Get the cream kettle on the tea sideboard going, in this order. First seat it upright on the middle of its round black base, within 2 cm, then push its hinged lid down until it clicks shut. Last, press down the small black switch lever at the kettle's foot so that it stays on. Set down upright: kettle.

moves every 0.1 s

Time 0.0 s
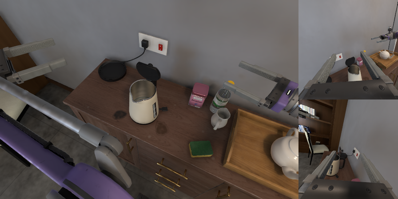C553 R559588338427507568566483573080e540555219 L440568338581507558558504418080e480558251

L500500500500500500472
L505504501497502501500
L513509503492505503500
L523515506488508505500
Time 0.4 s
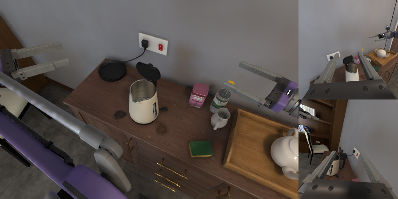C553 R559588338427507568566483573080e540555219 L444571339584514553553499415054e480558250

L530520507484510507500
L534524508482512509500
L536525508481513511500
L536526508482513514500
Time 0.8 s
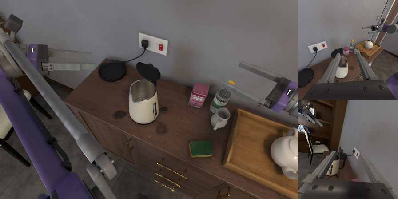C553 R559588338427507568566483573080e540555219 L460582343588538529538482409052e476557247

L536526507484513515500
L535525507485513516500
L534525508487514517500
L534525509489514518500
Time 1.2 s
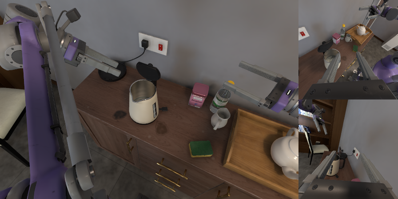C553 R559588338427507568566483573080e539555219 L474592346580560504526471408052e468555249

L533525509490514519500
L533524509492514519500
L533524509495514520500
L532524510497514521500
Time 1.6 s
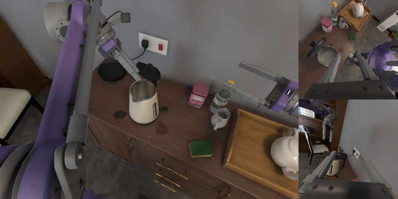C553 R559588338427507568566483573080e540555219 L488603349557580480516466407052e463555259

L532524511498515520500
L532525512500515520500
L532524513503515521500
L532523513505516520500
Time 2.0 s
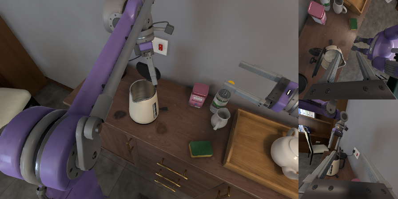C553 R559588338427507568566483573080e540555219 L504615355518594471502470405052e465557272

L532523514506517519500
L532523515508517519500
L533523516510517518500
L533522517512517516500
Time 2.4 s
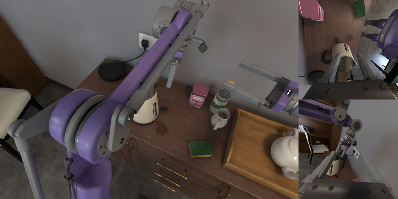C553 R558588338427507568566483573080e539555219 L519625362484597483484481403052e474562282

L533521517513517515500
L533521517514517514500
L533520518516518513500
L526523522516518511500
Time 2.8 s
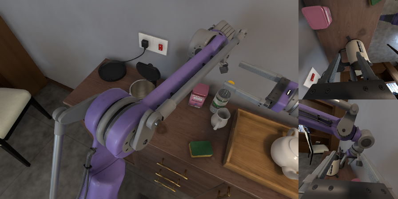C553 R558588338427507568566483573080e539555219 L533634370463592512461496408052e485567286

L514527526515516509500
L495528529511511506500
L475527528506506502500
L465525526
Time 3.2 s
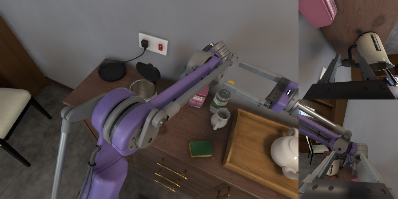C553 R559588338427507568566483573080e539555219 L528647382459586530448505415052e487569288

L464522522500501500500
L471518518
L479513513
L487508507
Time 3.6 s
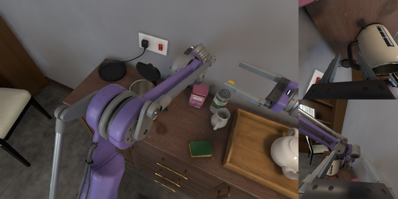C553 R559588338427507568566483573080e539555219 L518653389459586530447505415052e484569291

L494503503
hold
hold
L500501500
L494507504
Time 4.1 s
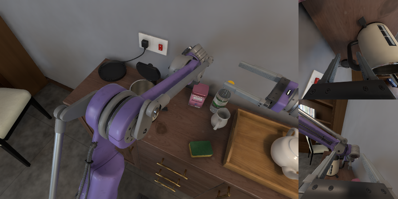C553 R559588338427507568566483573080e539555219 L516655390459586530447505415052e484569291

L487513508
L481519511
L478523513
L479520512
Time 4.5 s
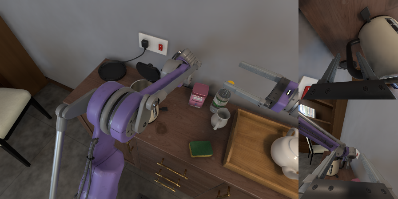C553 R559588338427507568566483573080e540555219 L507663395459586530447505415052e483571294

L482515510
L485512508
L488510507
L492506504
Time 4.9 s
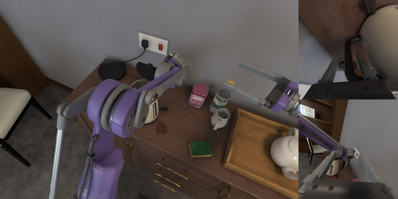C553 R559588338427507568566483573080e540555219 L501668399459586530448505415052e482572297

hold
hold
L501499500
L501500500500500500460
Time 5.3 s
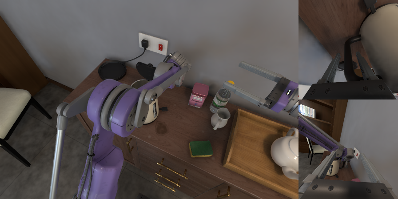C553 R559588338427507568566483573080e540555219 L501668399459586530447505415052e482572298

L500500500500500500460
L500500500500500500460
L500500500500500500460
L500500500500500500471
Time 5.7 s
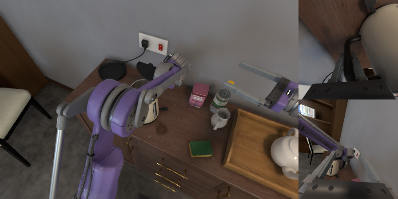C553 R559588338427507568566483573080e540555219 L501668399460586530447505415023e482572298

hold
L500498501
L500490502
L499480504499501501500
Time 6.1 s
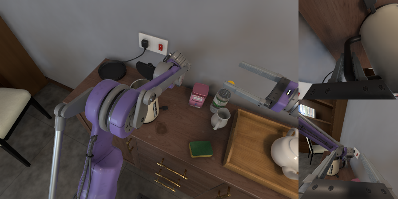C553 R559588338427507568566483573080e539555219 L501666399461586533448508415023e481572296

L498472506497506502500
L497470511494512504500
L496470518495518504500
L493476525497521503500
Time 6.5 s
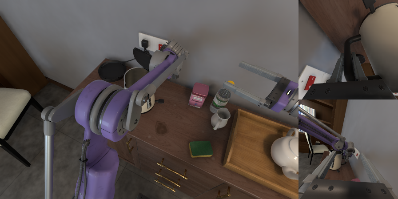C553 R559588338427507568566483573080e539555219 L500655407468586539431507428023e478569293

L487483532497522502500
L480488537497522503500
L475491540497522504500
L473494541497521504500
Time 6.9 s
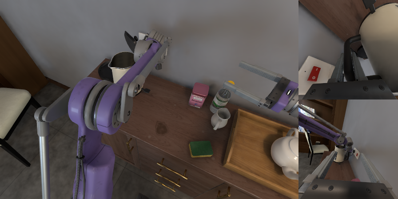C553 R559588338427507568566483573080e540555219 L491652424483586548411507455023e474570297

L471496540498520504500
L470498539499521505500
L470501535499521505500
L471503531499521505500
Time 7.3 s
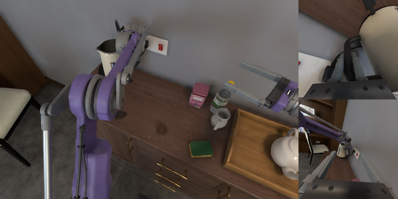C553 R559588338427507568566483573080e540555219 L481653439497586551402507482023e468576306

L473504526500518505500
L476505521500514505500
L482505516500508505500
L488505513
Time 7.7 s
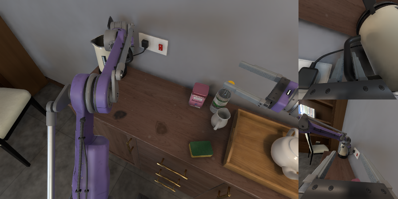C553 R559588338427507568566483573080e540555219 L470657450508586550400507503023e463584315

L494502507500500506500
L497498501500500507500
hold
L499496498500500506500
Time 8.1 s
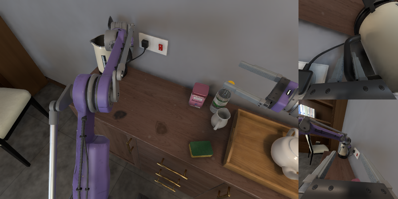C553 R559588338427507568566483573080e540555219 L469657452506586550400505503023e463586317

hold
hold
hold
L499496498499500506500
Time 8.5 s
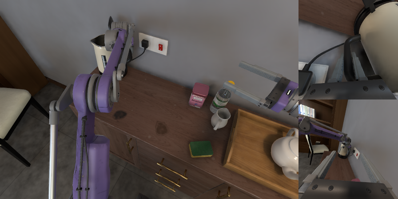C553 R559588338427507568566483573080e540555219 L469658452505586550400504503023e463586317

L501498498500502505500
L504503499501505504500
L504508500501505504500
L502510500500504504500
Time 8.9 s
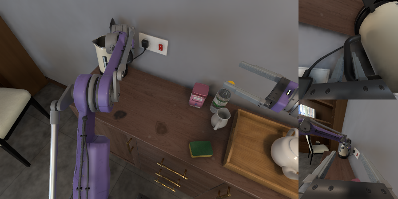C553 R559588338427507568566483573080e540555219 L471661452508586551400504509023e463587318

L501509499
L500508498500501504500
L499507499
hold
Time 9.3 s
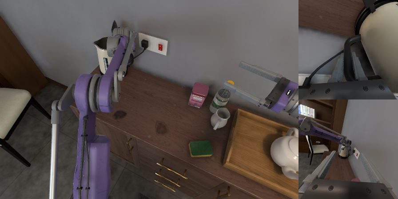C553 R558588338427507568566483573080e539555220 L471664452507585552401502510023e463587319

hold
L498493500
L499482497
L499474490499501502500
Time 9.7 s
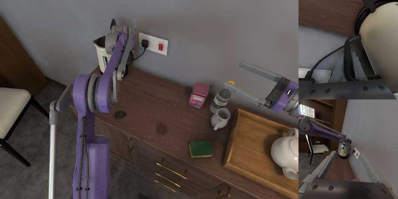C554 R559588338427507568566483573080e540555218 L472660451510586551401505510023e463586317

L499471481500502504500
L498479471500502505500
L497490465500503506500
L496500466500503505500
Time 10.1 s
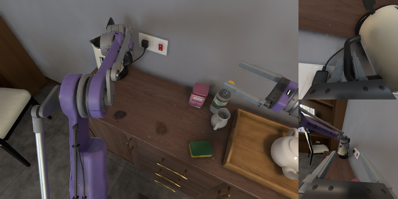C553 R559588338427507568566483573080e540555219 L471654439511585551401505514023e463576308

L496506471500503505500
L498509480500503505500
L499509489
L499504495
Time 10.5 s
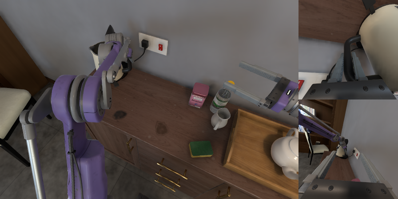C553 R559588338427507568566483573080e540555219 L471659432513585550402505517023e462572302

hold
hold
hold
hold
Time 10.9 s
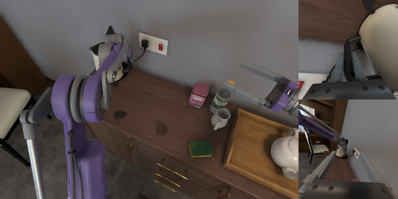C553 R559588338427507568566483573080e540555219 L471659432513586550402505517023e462572303

hold
L498496498
hold
hold
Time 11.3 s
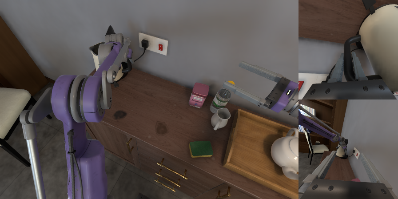C553 R559588338427507568566483573080e540555219 L471660432513586550402505517023e462572302

L498495498
hold
hold
L500497501499500505500
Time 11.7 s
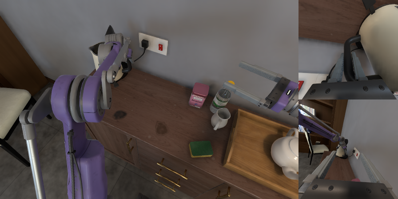C553 R559588338427507568566483573080e540555219 L470659432513586550402505517023e462572302

L500498505497500506500
L501498507495500506500
L501498508496500505500
L501499509497500505500
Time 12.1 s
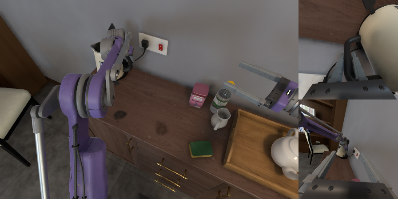C553 R559588338427507568566483573080e540555219 L471660436512589544402505517023e463576307

L501499510498500506500
L501499511498500506500
L501500512499500505500
L500500512
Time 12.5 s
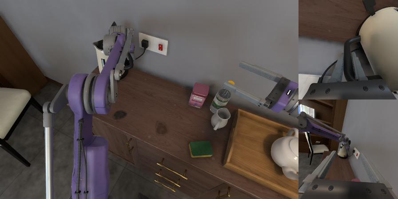C553 R559588338427507568566483573080e540555219 L472662441511591541402505517023e463582314

L500499510
L501498509
L501498509
L500498509502501504500
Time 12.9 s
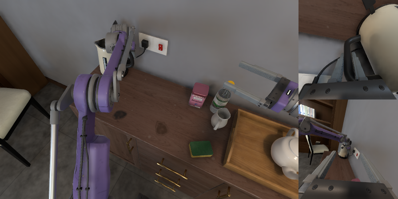C553 R559588338427507568566483573080e540555219 L473663446511591541401505516023e463587318

L499498508
L499497504
L499497501
hold
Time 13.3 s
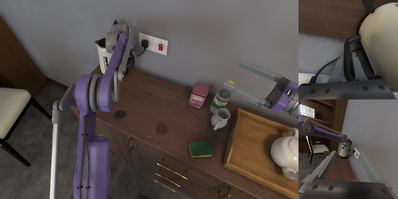C553 R559588338427507568566483573080e540555219 L473663448511590542401505517023e463588319

hold
L499497502502500504500
L499497505
L499498506502501504500
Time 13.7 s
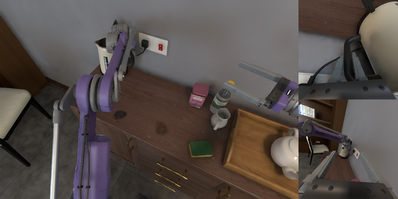C553 R559588338427507568566483573080e540555219 L473663450511589544401505516023e463589320

L499498505503502504500
L498499503503501504500
L498500501503501504500
L497501499503501504500
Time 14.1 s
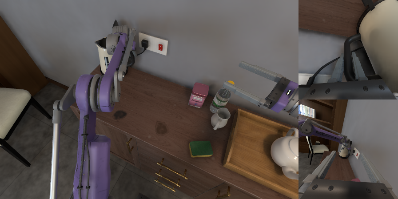C553 R559588338427507568566483573080e540555219 L474664451512587547402504517023e463589320

L497501498
L498501499502500503500
L499500499
hold
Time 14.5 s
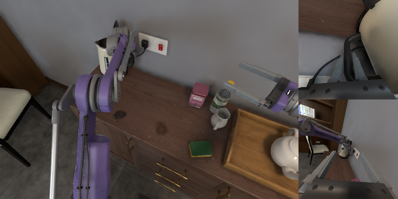C553 R558588338427507568566483573080e539555219 L473664451511587549402502518023e463588319

hold
L498488496501500503500
L498476492501501504500
L496464487502503505500
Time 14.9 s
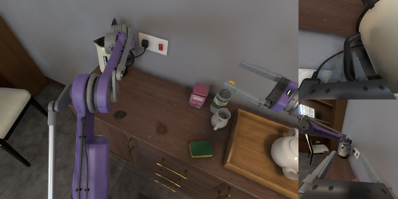C554 R559588338427507568566483573080e540555219 L473660449512586549402504517023e463585316

L495457484503504505500
L495455483503504504500
L495457484503504504500
L496464487503503504500
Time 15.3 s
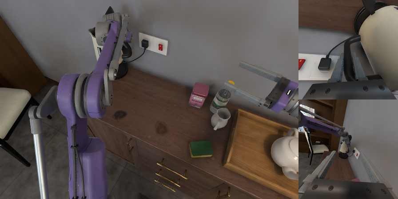C553 R559588338427507568566483573080e540555219 L471641442516584552403503524023e462576307

L496473490503502503500
L498484494
hold
hold
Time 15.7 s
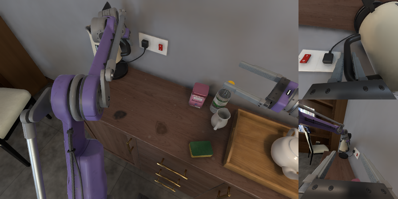C553 R559588338427507568566483573080e540555219 L471637441518583553403505525023e461573304

hold
L499507496498499506500
L500519494496497506500
L502529494495496506500
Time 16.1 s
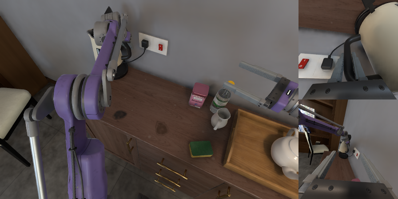C553 R559588338427507568566483573080e540555219 L471644440516585550403505522023e462574305

L501533495494496507500
L500531498495497506500
L500525502497499506500
L500517506499502506500
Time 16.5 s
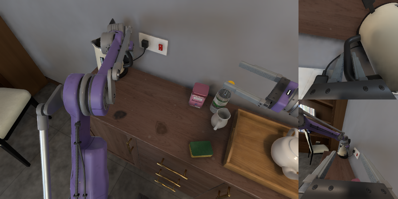C553 R559588338427507568566483573080e540555219 L472657440513589544402505519023e463579310

L500510509500504506500
L500506509500504505500
L500504508501504505500
L500501506502504504500
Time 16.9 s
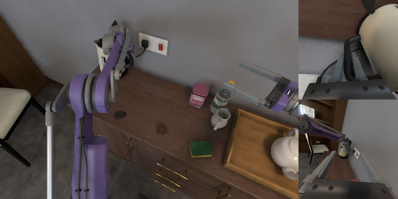C553 R559588338427507568566483573080e540555219 L473662444515589543403504524023e462584316

L500498505502504504500
L499497505502505504500
L499497504501505504500
L499496504501505504500
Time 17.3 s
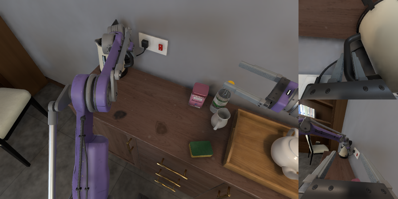C553 R559588338427507568566483573080e540555219 L473663447518588543405505531023e462587318

L499496503502504504500
hold
L498497500
hold
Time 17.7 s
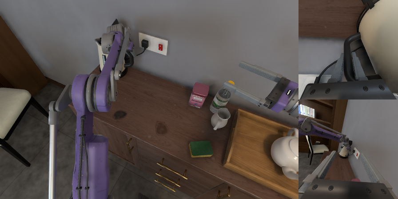C553 R559588338427507568566483573080e540555219 L473663448520588543406505533023e461587319

hold
hold
hold
L498496499500501505500
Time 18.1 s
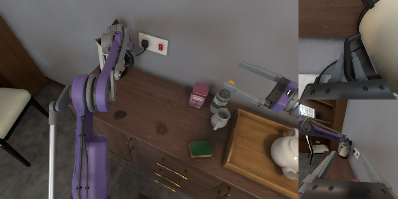C553 R559588338427507568566483573080e540555219 L473663448520588543406505533023e461588319

hold
L497497499501500504500
L496499499500497504500
L495499498499496504500
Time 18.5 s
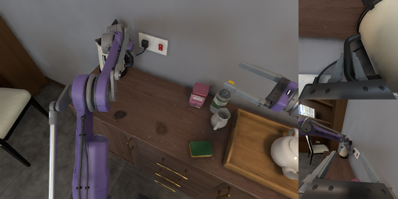C553 R559588338427507568566483573080e540555219 L473663448519588543405505530023e461588319

L495499498499496504500
L496499499499497503500
hold
hold
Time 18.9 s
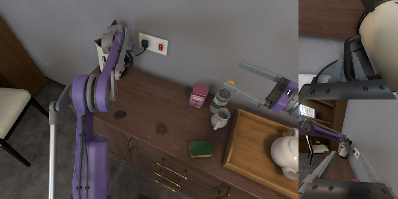C553 R559588338427507568566483573080e540555219 L472663448517589543404506527023e461588319

L498502500499500499521
hold
hold
hold
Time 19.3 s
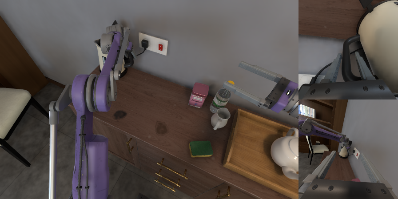C553 R559588338427507568566483573080e540555219 L471664448518589542404507527044e461588319

hold
hold
L499496496
L497490488
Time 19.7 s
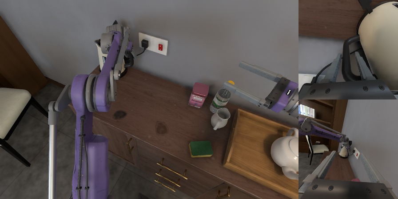C553 R559588338427507568566483573080e540555219 L471662447518589542404507527044e461588319

L494483477
L492477468
L488478463
L482484460501499500500
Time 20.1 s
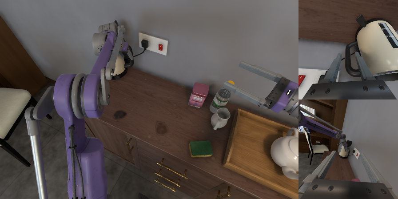C553 R558588338427507568566483573080e539555220 L467655435518589542404507527044e460575307

L475496462503497501500
L469511467504496502500
L465522472505495502500
L464525475505495502500
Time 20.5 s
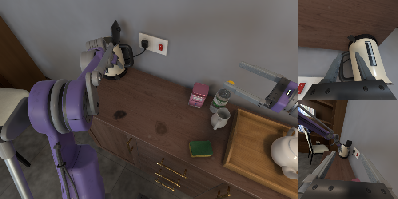C553 R559588338427507568566483573080e540555219 L452659418513586550402503521044e458566294

L464524483504496502500
L465523497503497502500
L470520508
L478515511
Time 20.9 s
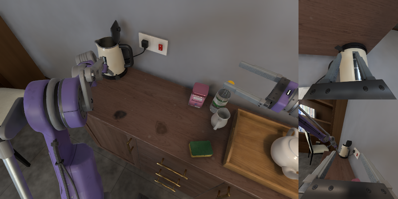C553 R559588338427507568566483573080e540555219 L438669418509584554401500517044e455567296

L487509508
L495504503
hold
hold
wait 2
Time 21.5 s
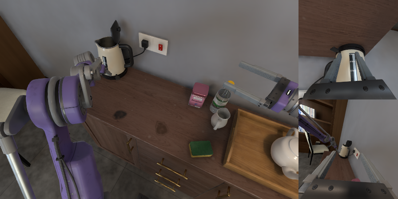C553 R559588338427507568566483573080e540555219 L436670419509584554402500517044e453569299

hold
L501499501
hold
L501500501
hold
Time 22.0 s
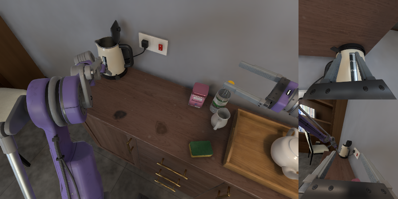C553 R559588338427507568566483573080e540555219 L437670419509584554402500517044e453569299

hold
L493504506500500500460
L487508513500500500460
L485510516500500500460
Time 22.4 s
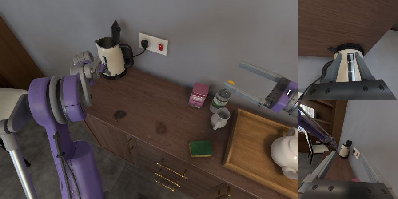C553 R559588338427507568566483573080e539555220 L434672422509584554401500517037e452571302

L485510517500500500463
L485509517
L485509516
L485510516
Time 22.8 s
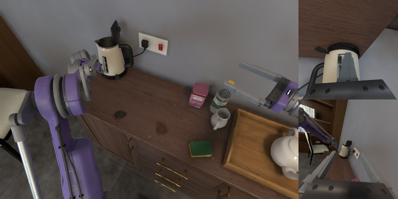C553 R559588338427507568566483573080e539555219 L427676429509584553402500517000e448578309

L486510517
L489508519
L491507520
L495506517
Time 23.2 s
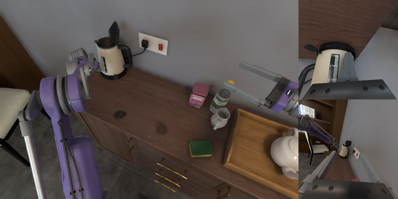C553 R559588338427507568566483573080e540555220 L422680437509584553402500517000e445585316

L499505513
L500505511
L500505510
L501504509
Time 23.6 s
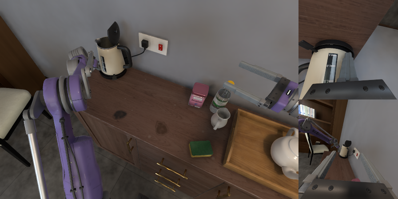C553 R559588338427507568566483573080e540555220 L420681441509584553401500517000e444588318

L502503508
L502504508
L503505508
L503505506
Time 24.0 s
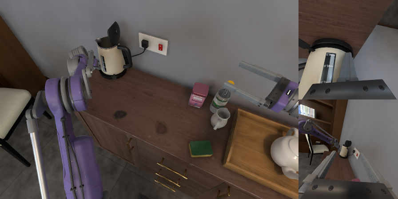C553 R559588338427507568566483573080e540555220 L420682443509584553401500517000e443590320

hold
L504503504
hold
L503502502
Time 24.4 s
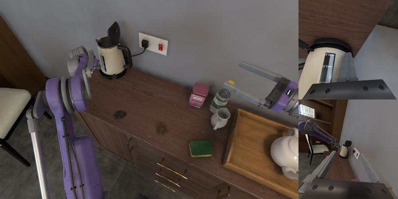C553 R559588338427507568566483573080e540555220 L420682444509584554401499517000e443590320

L497499495
L492493487
L492482478
L500473471500502499500
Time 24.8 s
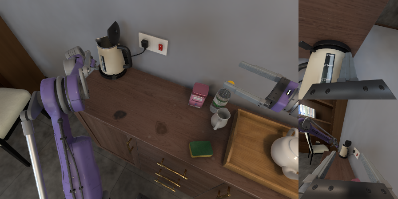C553 R559588338427507568566483573080e540555219 L417678438509584554401500517000e443585315

L510467469500503500500
L517464471500503500500
L521463472500503500500
L522463474500503500500
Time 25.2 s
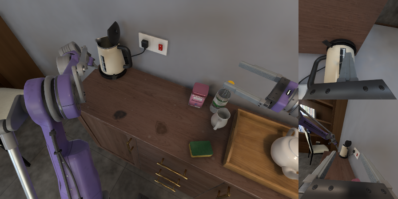C553 R558588338427507568566483573080e539555219 L422665427512584553402500521000e448572302

L525462479500503500500
L529462485500503500500
L532462493500503500500
L534462499500503500500
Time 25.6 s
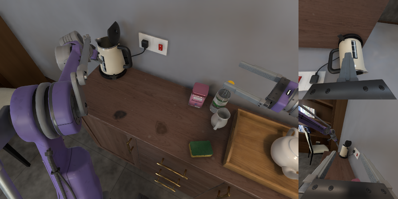C553 R558588338427507568566483573080e540555219 L436646418514584553403500526000e454564290

L535463503500504499500
L535464506500504499500
L534465511500503500500
L531466517500502500500
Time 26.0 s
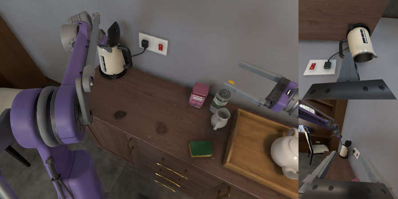C553 R559588338427507568566483573080e540555219 L451629421517584551405500531000e458562287

L522472526500502500500
L513479532
L507487529
L504492521
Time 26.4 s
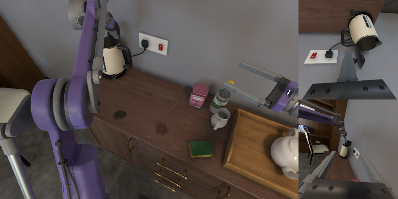C553 R559588338427507568566483573080e540555219 L458620432517585551405500533000e458568297

L502495511
hold
hold
hold
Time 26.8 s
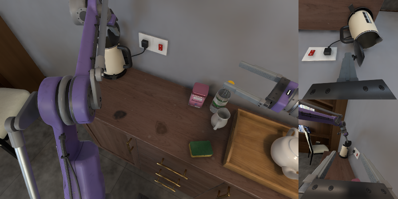C553 R559588338427507568566483573080e539555219 L459618435517584551405500533000e458570300

hold
hold
L499500500
hold
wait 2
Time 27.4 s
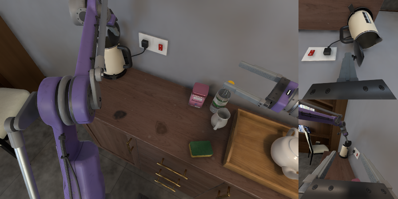C553 R559588338427507568566483573080e540555219 L459618435517584551405500532000e458570300

L489502504
L478503508
L471504510
L468506511
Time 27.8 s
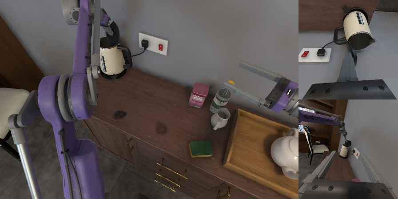C553 R559588338427507568566483573080e540555219 L451619438517584551405500533000e455573304

L468511511
L470516510
L474522509
L479527507
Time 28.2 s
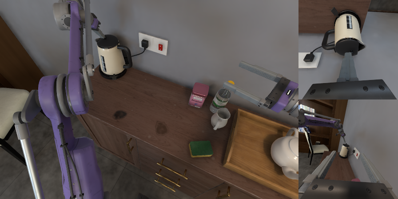C553 R559588338427507568566483573080e540555219 L436628443518584551405500533000e450578310

L486525505
L492521503
L496516501500500500500
L499511500
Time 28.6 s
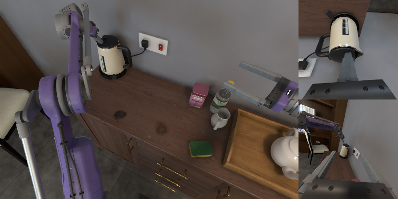C553 R559588338427507568566483573080e539555219 L433636444518584551405500533000e448580311

L499510500
L499511501
hold
L499510501
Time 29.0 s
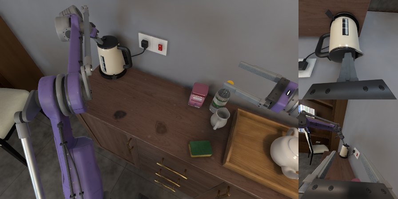C553 R558588338427507568566483573080e539555220 L433637445518583553405500532000e447580312

L500501500
L500490499
L505477490
L512472478
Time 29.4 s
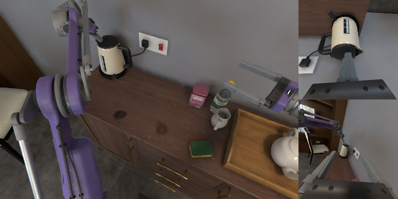C553 R559588338427507568566483573080e540555219 L434632442518584551405500533000e449578309

L518485467499500501500
L519506462
L517525466499500500500
L514537473498501500500
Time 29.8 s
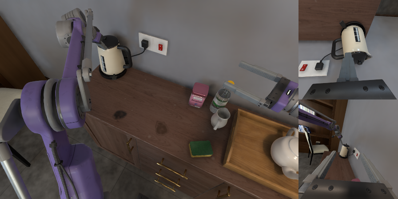C553 R558588338427507568566483573080e539555220 L441633428517584551405500532000e454567296

L510544481
L507547488
L504549493499500500500
L502549497
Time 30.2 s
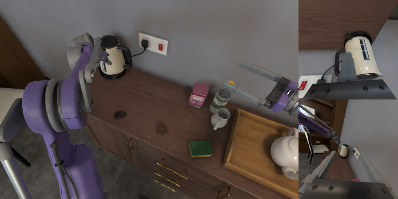C553 R559588338427507568566483573080e539555219 L445656421517585550406500533000e455567295

L501546501
L501541502
L500532502
L499522502
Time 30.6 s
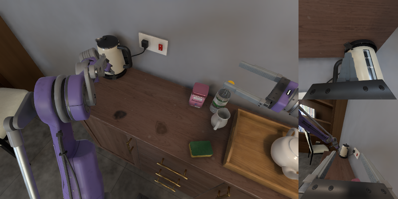C553 R559588338427507568566483573080e539555219 L445671422517585549406500533000e454572302

L499512501
hold
L500500500
hold
L500501500
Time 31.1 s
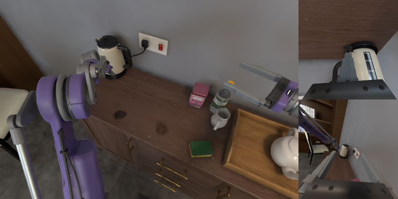C553 R559588338427507568566483573080e539555219 L445675423517585549406500533000e453573304

L500509500
L499517500
L499518501
L500515500
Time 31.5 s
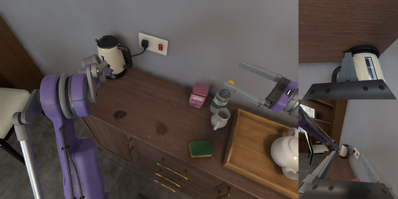C553 R559588338427507568566483573080e540555219 L445681423517585549406500533000e453575307

L500512500
L500510499
L500507500
L500500500
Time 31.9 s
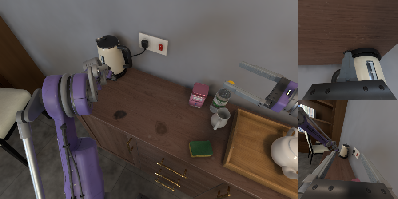C553 R559588338427507568566483573080e539555220 L445684423517585549406500533000e453577309

L500491500
L500480500
L500475500
L500477500
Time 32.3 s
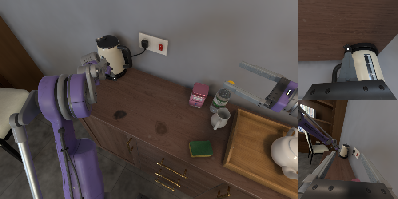C553 R559588338427507568566483573080e540555219 L445677423517585549406500533000e453574305

L500486500
hold
hold
hold
L499494493500500500540
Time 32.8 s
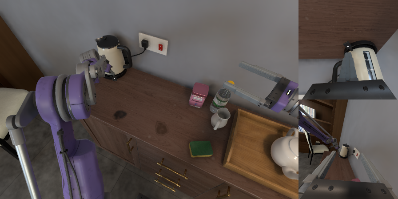C553 R559588338427507568566483573080e540555219 L445673423517585549406500533000e454573304

L499487485500500500540
L498480477500500500540
L498475473500500500540
L497470472500500500540
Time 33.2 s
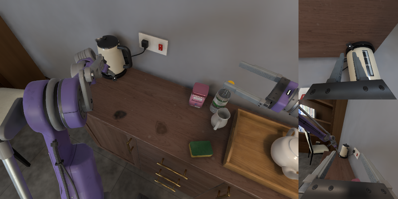C553 R559588338427507568566483573080e540555219 L444667415517585549406500533026e455566294

L496466473500500500540
L496467476500500500532
L496470480
L497477485
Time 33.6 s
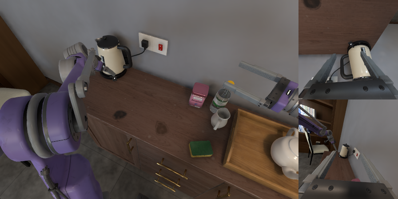C553 R559588338427507568566483573080e540555220 L442651403517585549406500533080e457560280

L497484490
L498492495
hold
hold
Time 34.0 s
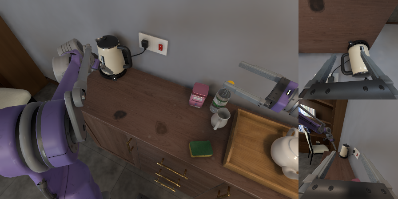C553 R559588338427507568566483573080e540555219 L441646400517585549406500533080e458558276

hold
hold
hold
hold
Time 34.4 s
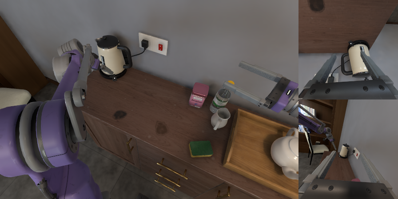C553 R559588338427507568566483573080e540555219 L441646400517585549406500533080e458558276

hold
hold
hold
hold
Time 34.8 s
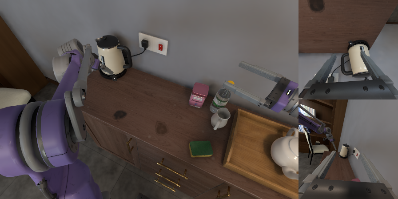C553 R559588338427507568566483573080e540555219 L441646400517585549406500533080e458558276

done
